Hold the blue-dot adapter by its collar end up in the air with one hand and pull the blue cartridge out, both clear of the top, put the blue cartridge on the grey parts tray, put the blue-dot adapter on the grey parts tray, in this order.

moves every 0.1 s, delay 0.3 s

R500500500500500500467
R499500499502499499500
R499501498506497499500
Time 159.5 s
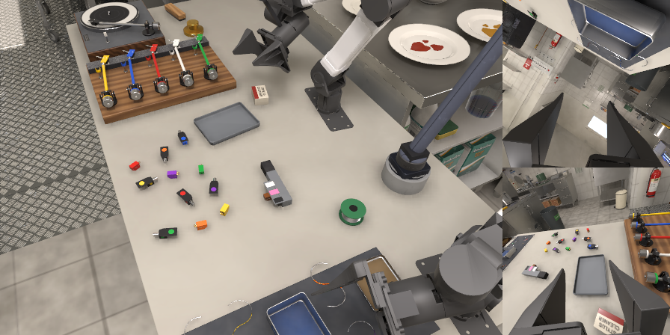C547 R497636470432544441433496574075 L522643308406531490521537409075

R497502497511494498500
R494503496516492497500
R492503494518491496500
R492504493519491495500
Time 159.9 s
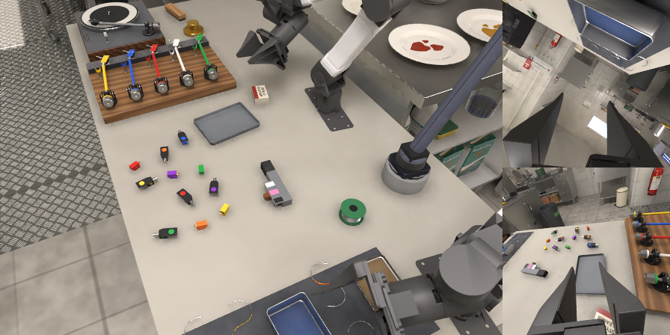C547 R497636470434548442432494573042 L522643308406531490521537409075

R492505491519490495500
R492504491519490496500
R491504490518490496500
R490503489518490495500
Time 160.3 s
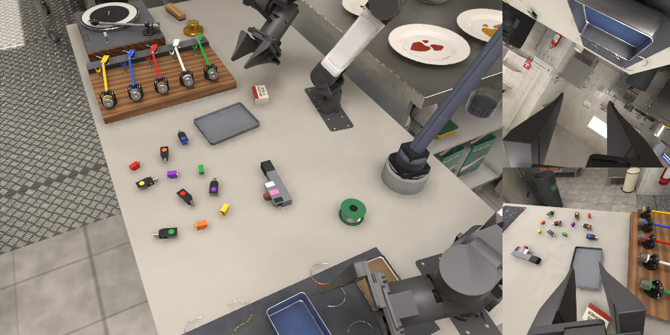C547 R494638468443564448423481561042 L522643308406531490521537409075

R488503488518490495500
R487504488519490495500
R487504487519490495500
R487505487519490495500
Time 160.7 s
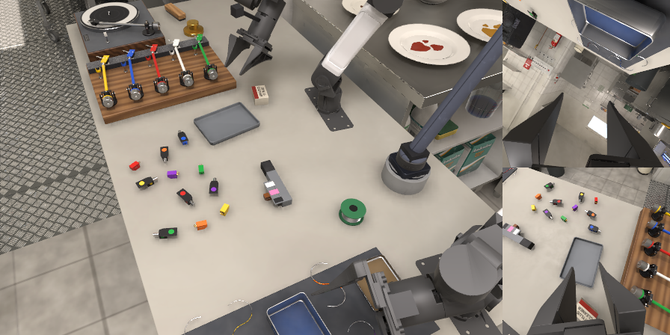C547 R489639464453578459415473545042 L522643308406531490521537409075

R487504487518490496500
R485504486518490496500
R484502486518490495500
R483502486519490495500
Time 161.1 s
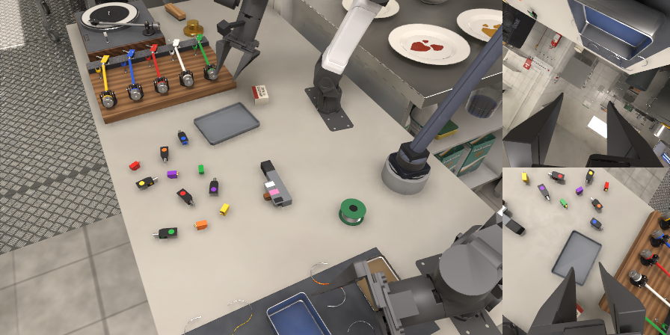C547 R483641459462589475409469526042 L522643308406531490521537409075

R483503486518491496500
R483505484518490496500
R482506483518490495500
R481506483519490495500
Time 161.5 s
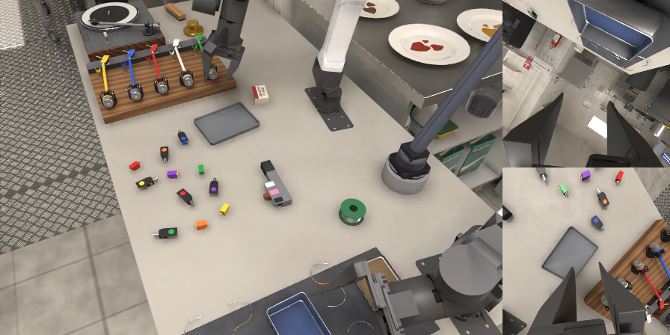C547 R477642453469595494405470507042 L522643308406531490521537409075

R481507484519491495500
R480509485518491495500
R479511486518490495500
R479513486518490495500
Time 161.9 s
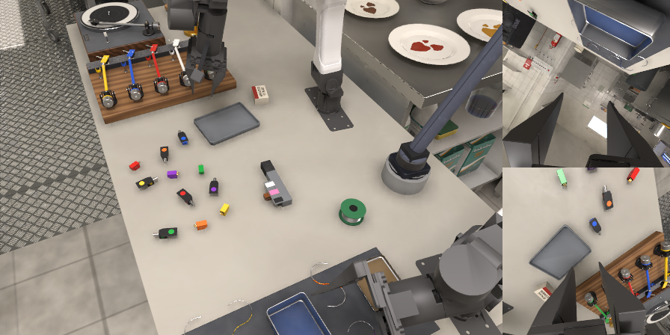C547 R470644448474596512404475490042 L522643308406531490521537409075

R480516487519490496500
R481519488519490496500
R484521491517491496500
R485523495514493496500
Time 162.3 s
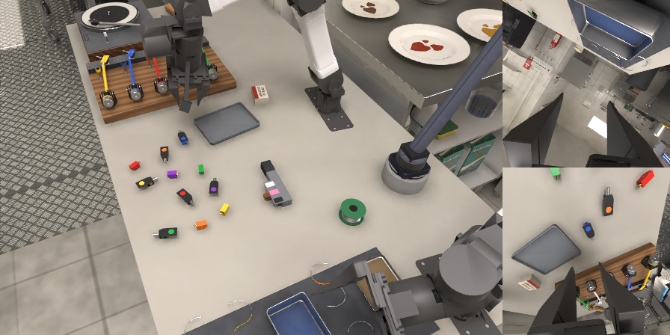C547 R461648441476591534405486471042 L522643308406531490521537409075

R489523499510495497500
R492523502
R496517503
R499510500
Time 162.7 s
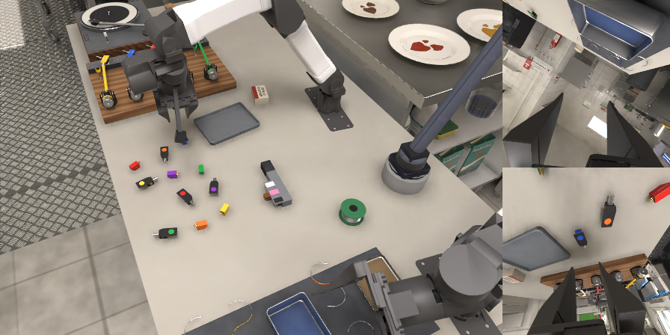C547 R455655439476584549408497460042 L522643308406531490521537409075

hold
hold
R501504502
R503508505502499499500
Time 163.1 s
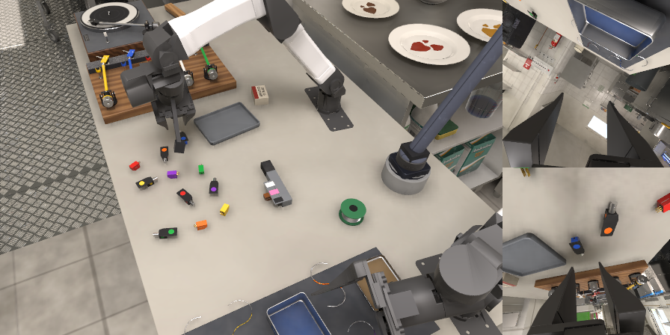C547 R453661439475582552409499458042 L522643308406531490521537409075

R505513507503497500500
R504516509503497500500
R501515511503497501500
R499513508502497502500
R499512506
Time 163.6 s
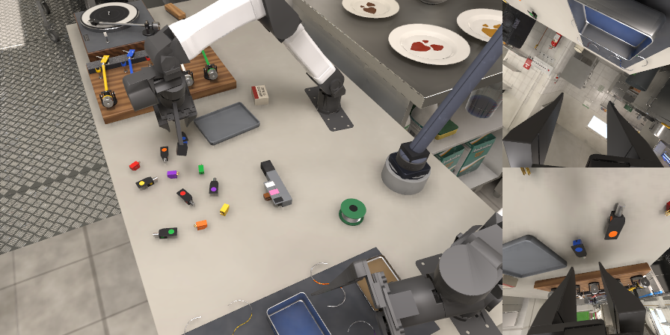C547 R454664440475581553410500457042 L522643308406531490521537409075

R498510504501499501500
R498507503
R499504502
hold
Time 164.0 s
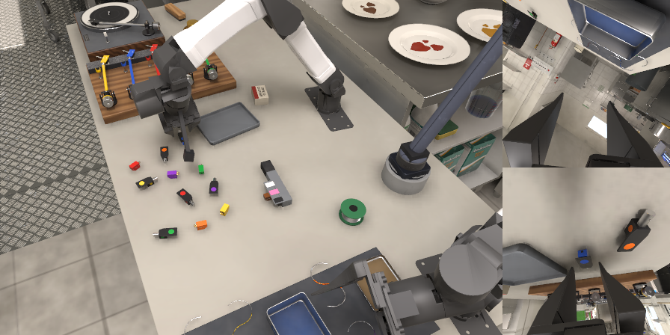C547 R454671443473579554411501454042 L522643308406531490521537409075

hold
hold
R501503503501500500460 L497498508503501498460
R501503503501500500460 L494496517506502495460
R501502503500500499473 L489494527509504492465
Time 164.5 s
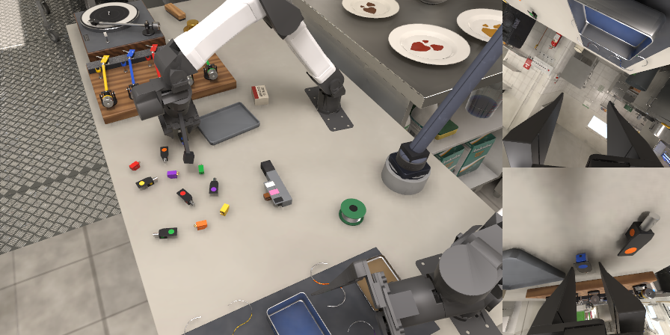C547 R453672443471579554412500453042 L522643308406531490521537409075

R500501502 L485493533511505491500
L484492537512505490500
R500499501 L485492537512505490500
R500491501 L484493538513505489500
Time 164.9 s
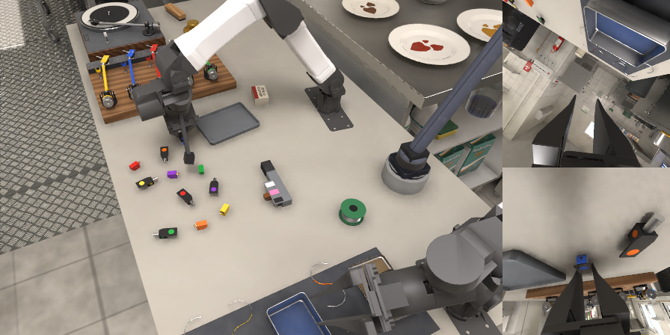C547 R453673444471579554412500453018 L520642314407537495521542412031

R500482502 L484495539513505489500
R501475502496501502500 L485494539513505489500
R503473500491501505500 L486493539513505490500
R504475499486500507500 L485492539513505490500
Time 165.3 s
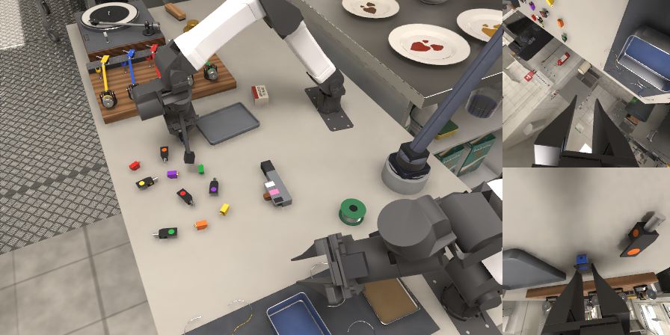C547 R454672444472579554412501453018 L514639328414549510521553418031

R506479498483500507500 L486494539513505489500
R507483498482500507500 L485494539513505489500
R507484498482501507500 L484493539513506489500
R507483499482501508500 L484492539513506489500
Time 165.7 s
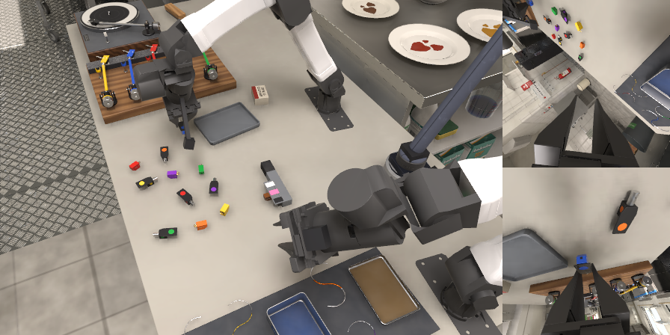C547 R455663444468583546411492454018 L508637343422558525524564427031

R508483499481500508500 L485493539513506489500
R509482499481500508500 L486494539513505489500
R510483498481500508500 L486494539513505489500
R510484497482501508500 L486493539513506489500
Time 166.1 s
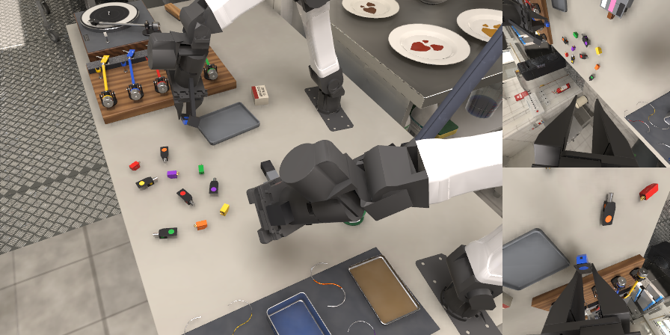C547 R457657443461588526413473459018 L502634358434563541529572437031

R510485497482501508500 L485492539513506489500
R510485497481501508500 L486491539513506489500
R511486498481500508500 L486491539513505489500
R512487499481500508500 L486493540513505489500
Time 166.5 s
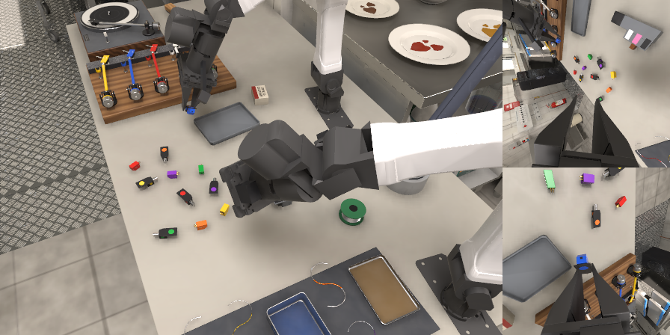C547 R460651443452588506416457467018 L497632372445563555535577447031

R512488499481501508500 L487495540513506489500
R513488499481501508500 L488497540513506489500
R514487499481501508500 L488497539513506489500
R514487499481501509500 L488498540513506489500
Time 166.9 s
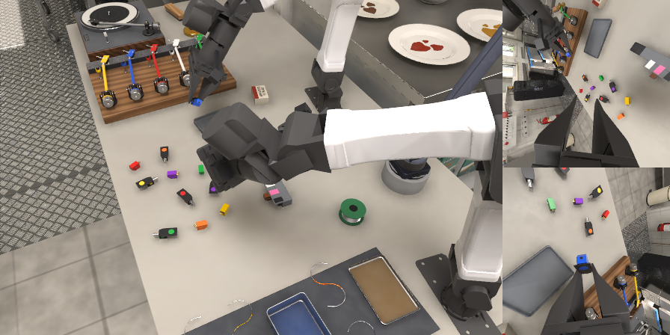C547 R465645442443580483422440482018 L490628388459558571544580459031

R514489499482501508500 L488499540513506490500
R513491500483500507500 L489501541513505490500
R512491500485500507500 L491503541513505490500
R510492500488500506500 L493504538511505490500
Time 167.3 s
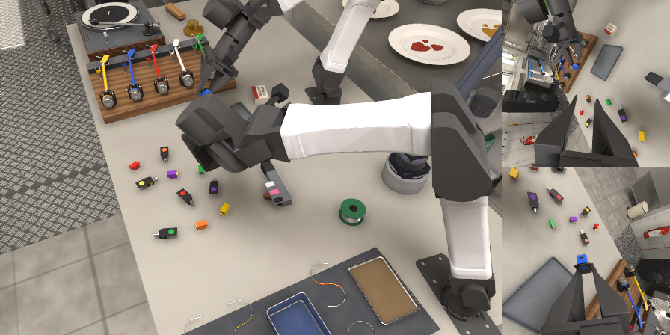C547 R471640442435567465428430500018 L486626404474549583553579470031

R508494500491500504500 L495505534509505492500
L497506528506503495500
L498507522
R500499500499500501500 L499505514
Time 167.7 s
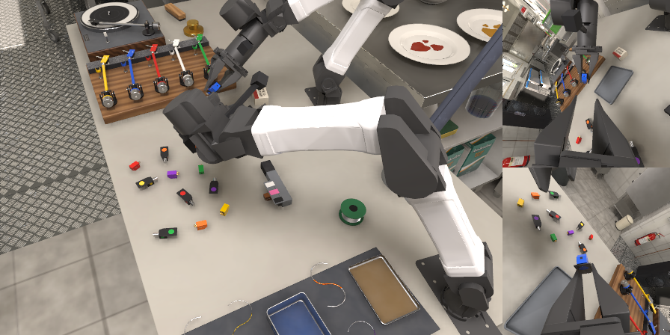C547 R475638442430554454434426514018 L482626417484538591560577478031

hold
hold
R500498500
L499502502
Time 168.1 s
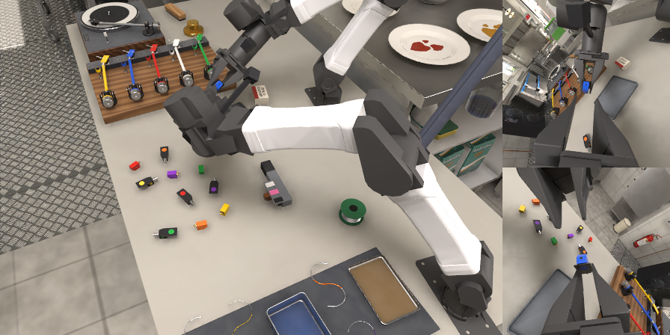C547 R476637442429550451435426518018 L481629428489533594564574481031

L498503507498500498500
L496504512496500495500
L496506517495500493500
L496508519495500492500
L497510518496500494500
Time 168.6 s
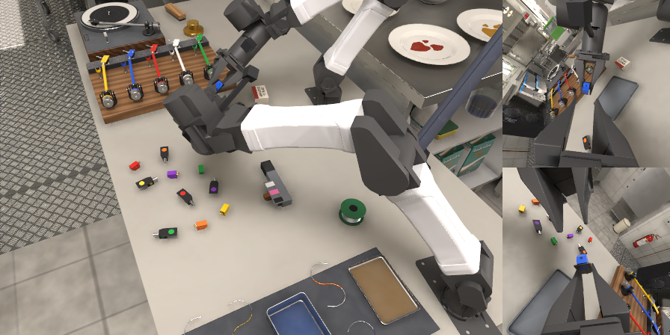C547 R476637442429550451435426518018 L481629429490534593566573480031

L497510516497500496500
L499508512
L499506509
L500504505
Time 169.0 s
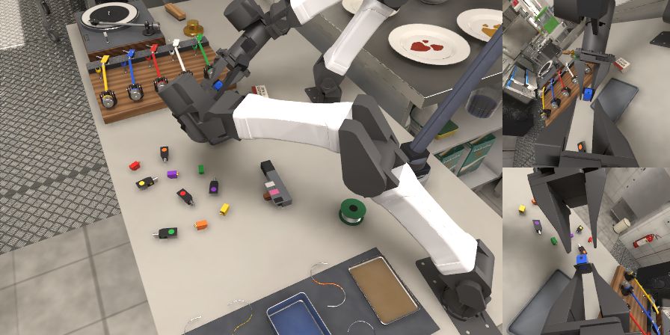C547 R476637442429550451435426518018 L479631436493540591571566476031

hold
hold
L500502501500500500469
hold
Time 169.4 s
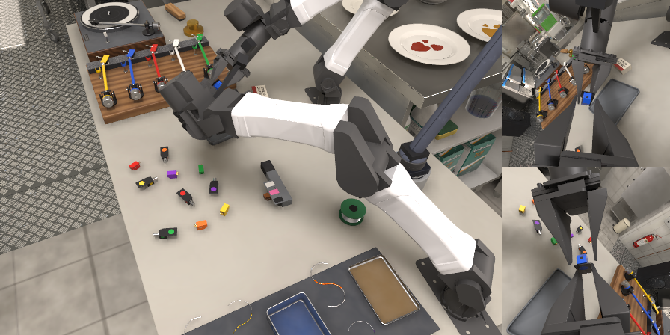C547 R476637442429550451435426518018 L479633439494541591572565475031

L500503502
hold
hold
hold
hold
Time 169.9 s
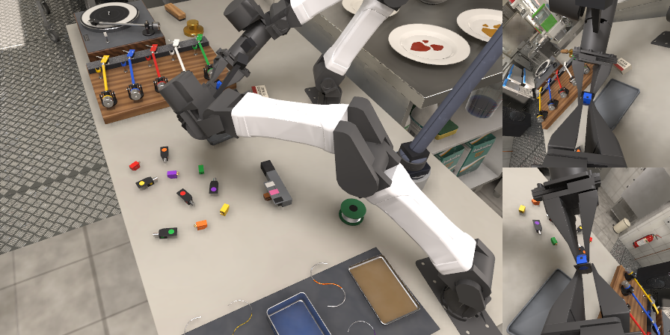C547 R476637442429550451435426518018 L479633439494541591572565476011

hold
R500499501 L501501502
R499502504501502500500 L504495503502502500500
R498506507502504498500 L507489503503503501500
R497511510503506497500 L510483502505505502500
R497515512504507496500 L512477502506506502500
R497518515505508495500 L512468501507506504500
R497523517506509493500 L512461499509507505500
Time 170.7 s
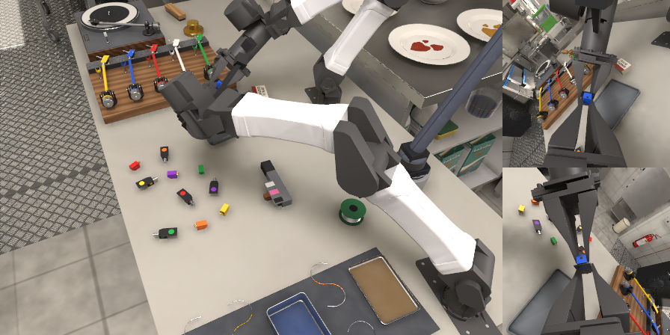C547 R476637443428550452435426518018 L479632439494540591572566476011

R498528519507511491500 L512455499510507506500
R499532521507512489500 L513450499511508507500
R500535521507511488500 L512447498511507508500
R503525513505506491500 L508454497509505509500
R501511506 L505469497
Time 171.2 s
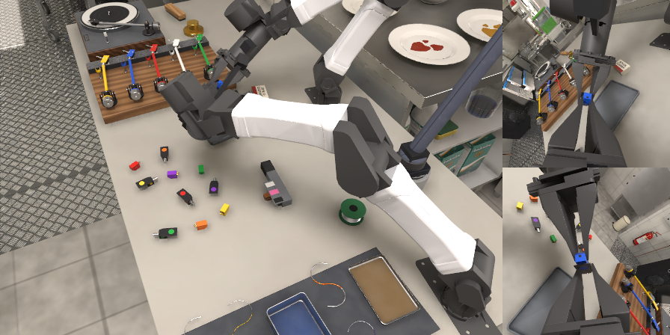C547 R476640445428553456435427519018 L480630438496538592571566476011

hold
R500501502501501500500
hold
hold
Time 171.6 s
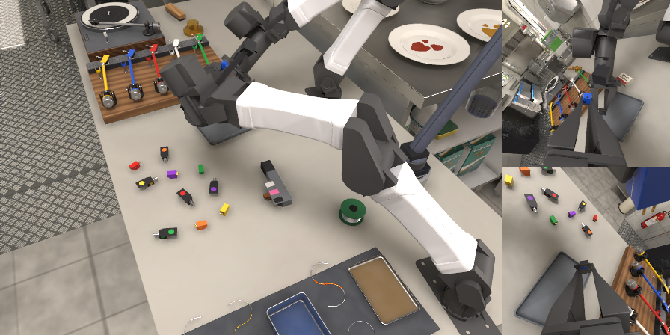C547 R476648449431562464429433520018 L482618438498530595565573478012

R498499504504499499500 L498495495499501505500
R495497508509498497500 L496497492497502509500
R491493513513496496500 L496502490495504514500
R490490516516495495500 L499511491493505516500
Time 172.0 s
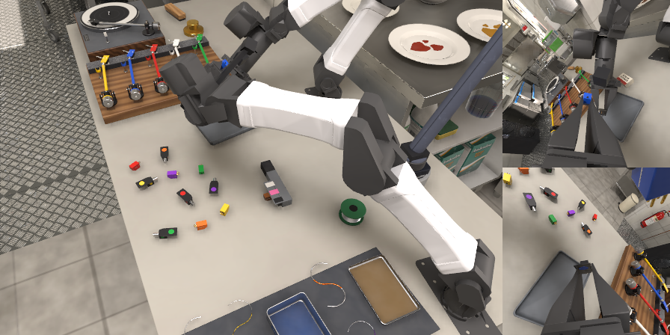C547 R476648449430563465429432520018 L482618438498530595565573478011

R490489518518494494500 L503516494492505518500
R491489519519494494500 L506517498492505518500
R491490519519494494500 L505517499492505518500
R491490518519494493500 L508521502490506516500
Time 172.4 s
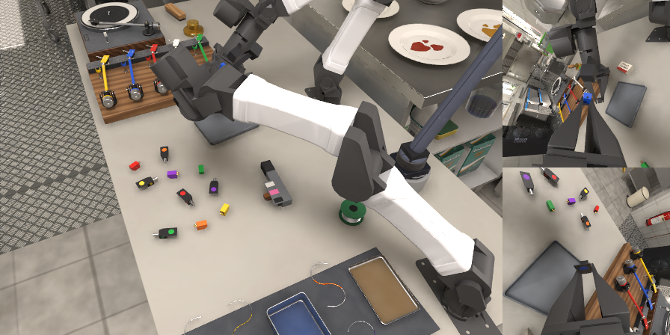C547 R473645454436572474424435504018 L482620435498537593549582469011

R490489517518494493500 L510520505490506516500
R490488517518493493500 L511516507491507517500
R490489517519493494500 L511516507491507517500
R490490519519493494500 L511514508491507517500
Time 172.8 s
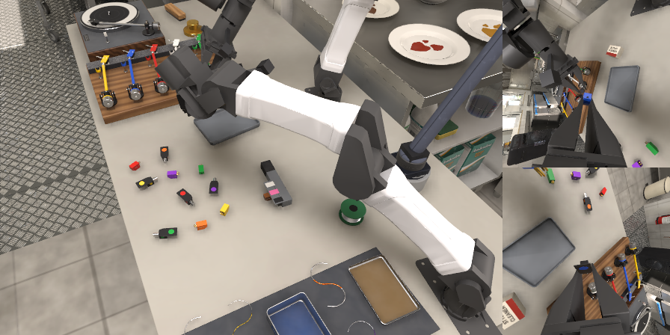C547 R470642460443581486421442484018 L484626434494545589528586458011

R490491519518494494500 L512512507490506517500
R490490519518494493500 L512511507490506517500
R489489518519493493500 L512510506490507517500
R489489518519493494500 L511510507491508517500
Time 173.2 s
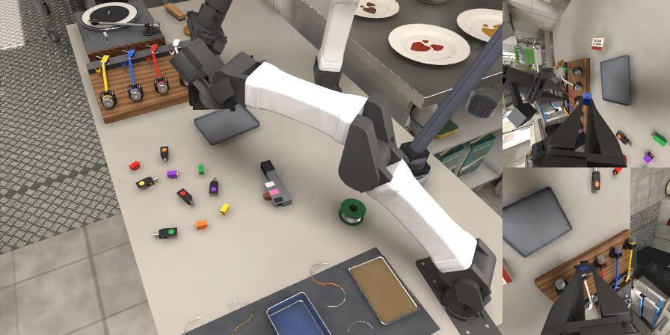C547 R465637468451587505419457461018 L489633438490556583501583444011

R489489518518493494500 L510509507491508517500
R491489517518494493500 L510510507491507516500
R491489515517494494500 L509511507490507516500
R493490513515495495500 L509513507490508516500
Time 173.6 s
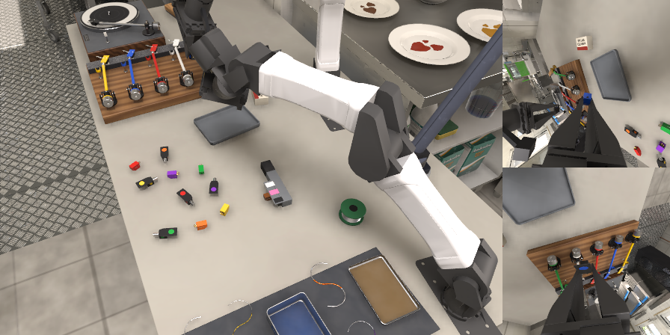C547 R461634475457588522419473447018 L492638440485563576480574436011

R493492511512496496500 L508513508490508517500
R494494508509497497500 L507515507490508516500
R496496504505498498500 L506514507490508516500
L505512507490509516500
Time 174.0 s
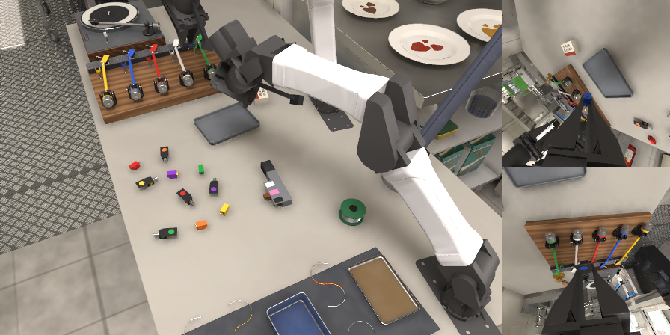C547 R458629481461583540423494437018 L496644443477569569456556430011

L504511507489509516500
L503511508489509516500
L502514508490509515500
L501517508490509515500
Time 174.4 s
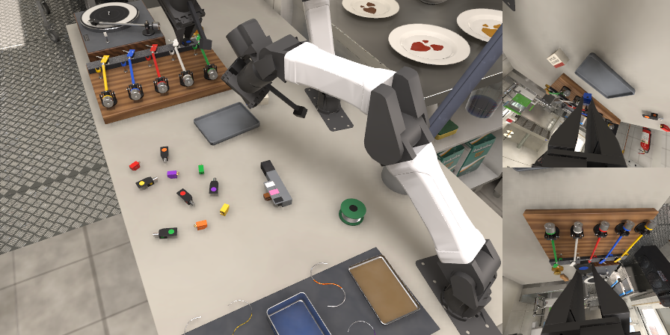C547 R457628483462582544424500435018 L499650446470573561439534429011

L500518507490508513500
L499519507490507511500
L497521507
L495521507
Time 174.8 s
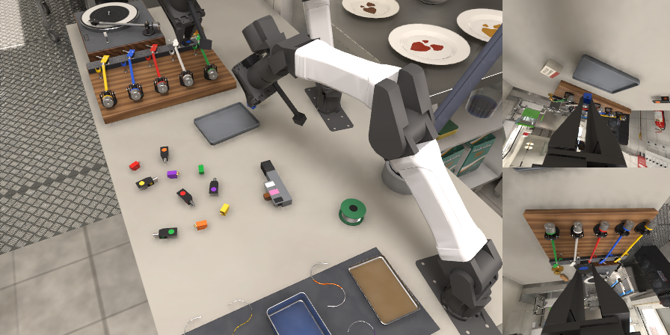C547 R457628483462582544424499435018 L499653448462573556427513433011

L497514506500501501500
hold
hold
hold
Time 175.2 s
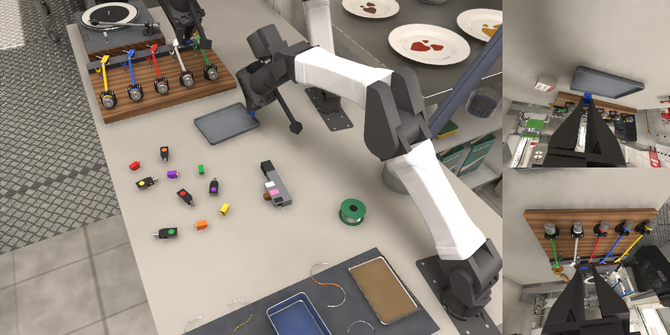C547 R457628483462582544424499435018 L498662451459575552422501437011

L497507504501500501500
L495513507502500502500
L494519509502501503500
L494522509503501503500
L494523509502501503500
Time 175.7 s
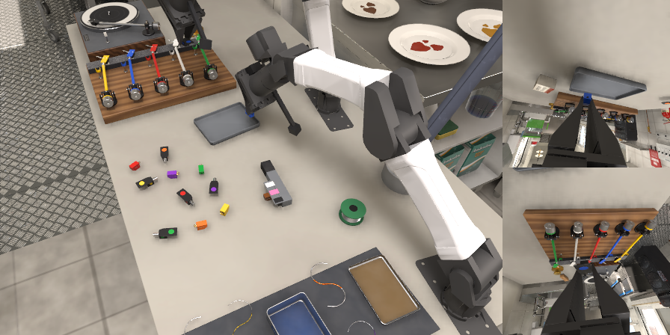C547 R457628483462582544424499435018 L498662451458574552422500437011

L495521507501500502500
L496516506
L497511504
L499508502
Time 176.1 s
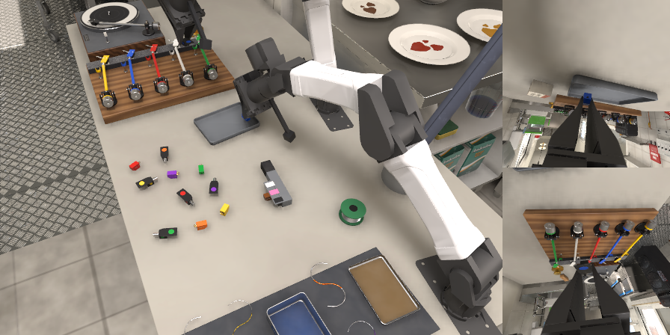C547 R457628483462582544424499435018 L495669455456570556421500438011

hold
hold
L501509499
hold
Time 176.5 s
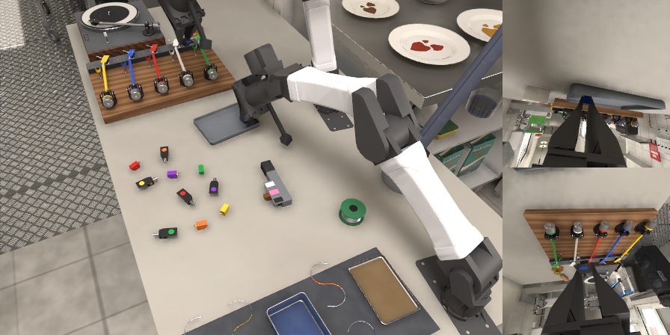C547 R457628483462582544424499435018 L494672457455569557422499438011

hold
L500504500499501499513
L498502500
L500501501
L500501500499500500500
hold
L498500498
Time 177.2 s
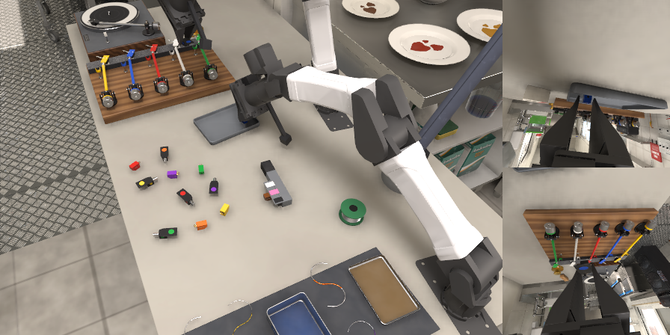C547 R457628483462582544424499435018 L493672457455569557421500438024

L501491496
L506481493
L511469486
R501501498 L515462478
R506505491500497499500 L522461474
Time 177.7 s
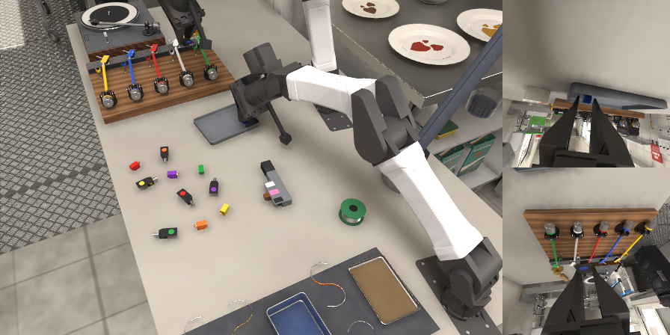C547 R457628483462582544424499435018 L493671457455569557421499438024

R513511482500494499500 L526464471
R522517471500491500500 L526470468
R527521462500489501500 L529475466
R530524459500488501500 L530480464
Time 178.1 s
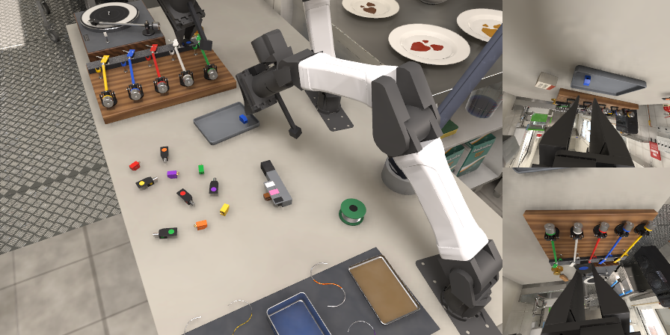C547 R457628482462582543424499435018 L498661451455570556421499438024

R528527461500489501500 L530483463
R525532465501489500500 L528486465
R520537467501488500500 L526488469
R514539474500489500500 L520491476
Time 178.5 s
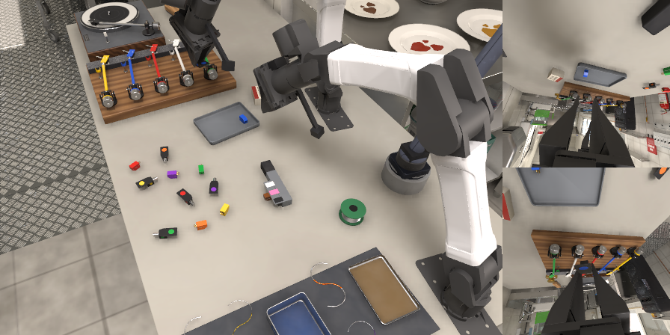C547 R467636468457582537435500424018 L510648437455569557421499439024

R509537482500491501500 L514493483
R504532489 L508496490
R500525495
R498515498500499500500
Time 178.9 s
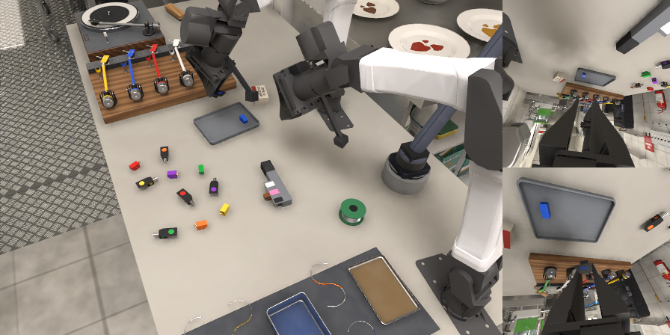C547 R475650455452582531447500415018 L519644424455569556421499439024

hold
hold
hold
R499509502501499500500
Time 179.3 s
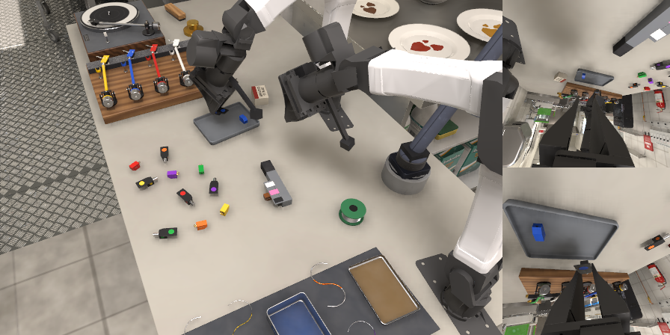C547 R475660453450582528451500413018 L521643422455569556421499439024

R496516503503499501500
R495522503504498502500
R493523504504499502500
R494521504503499502500
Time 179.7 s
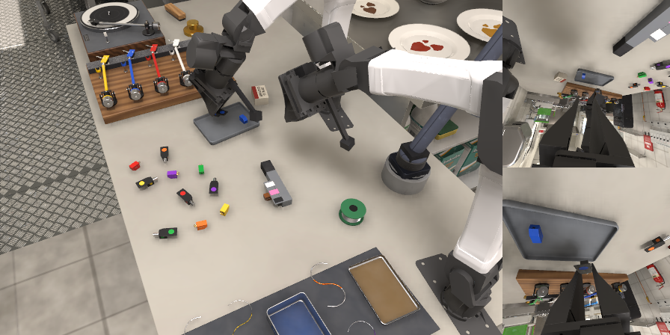C547 R475662452449581528452500412018 L521643422455569556421499438024

R496519503
R499515501502499501500
R500511501
R502510503
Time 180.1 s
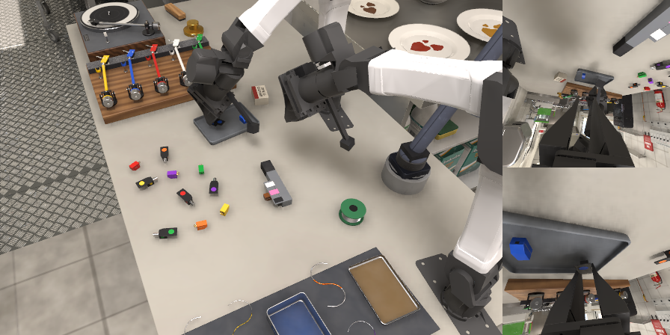C547 R472670454446578531453502412018 L521643422455569556421499438024

hold
hold
hold
R504508501501500496524
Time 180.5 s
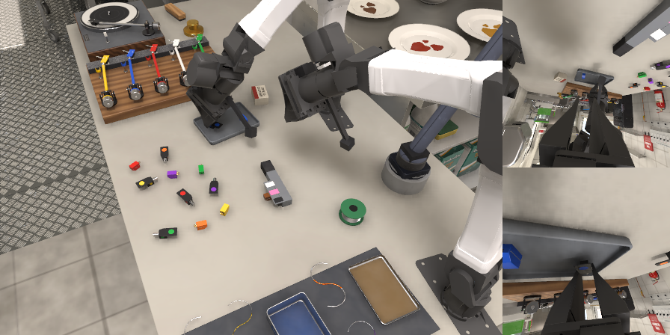C547 R471672453443576531453501412018 L521643422455569556421499439024

R502506500
hold
hold
hold
R504505501
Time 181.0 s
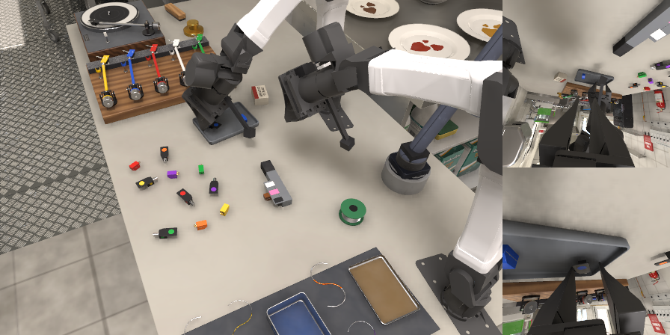C547 R470672453444577531453501412042 L521643422455569556421499439024

R504496500
R503485498
R501468499
R499454499
R499450499
R501455499
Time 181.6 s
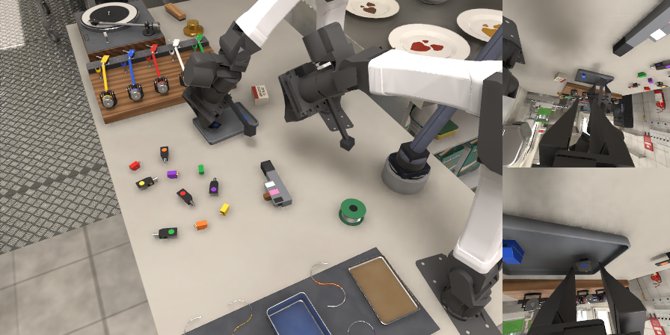C547 R471670453446578532453504412042 L521643422455569556421499439024

R502465499
R501474499
R500484500
hold
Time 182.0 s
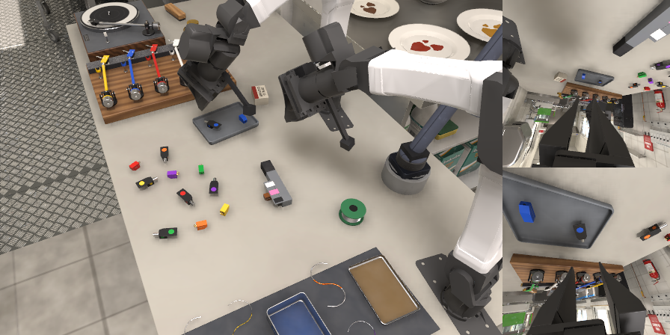C547 R470652453446578532453503412042 L521643422455569556421499439024

hold
hold
hold
hold
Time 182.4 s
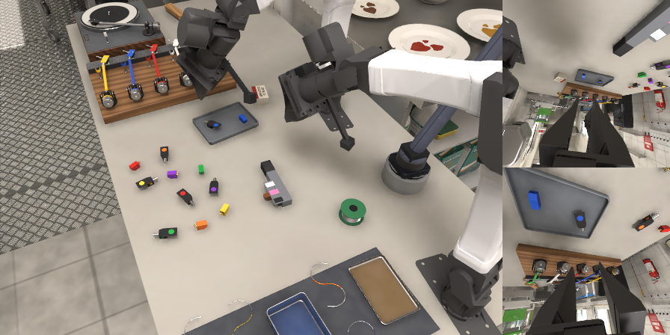C547 R471646453446578532453504412042 L521643422455569556421499439024

hold
hold
hold
hold
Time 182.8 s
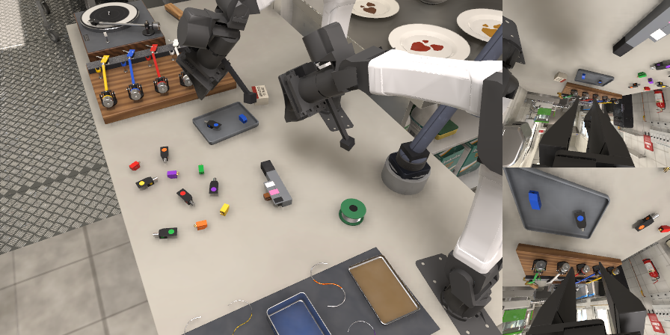C547 R471646453446578532453504412042 L521643422455569556421499439024

hold
hold
hold
hold
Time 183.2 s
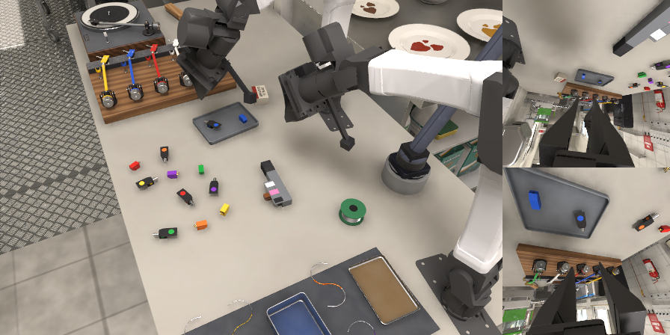C547 R471646453446578532453504412042 L521643422455569556421499439024

done
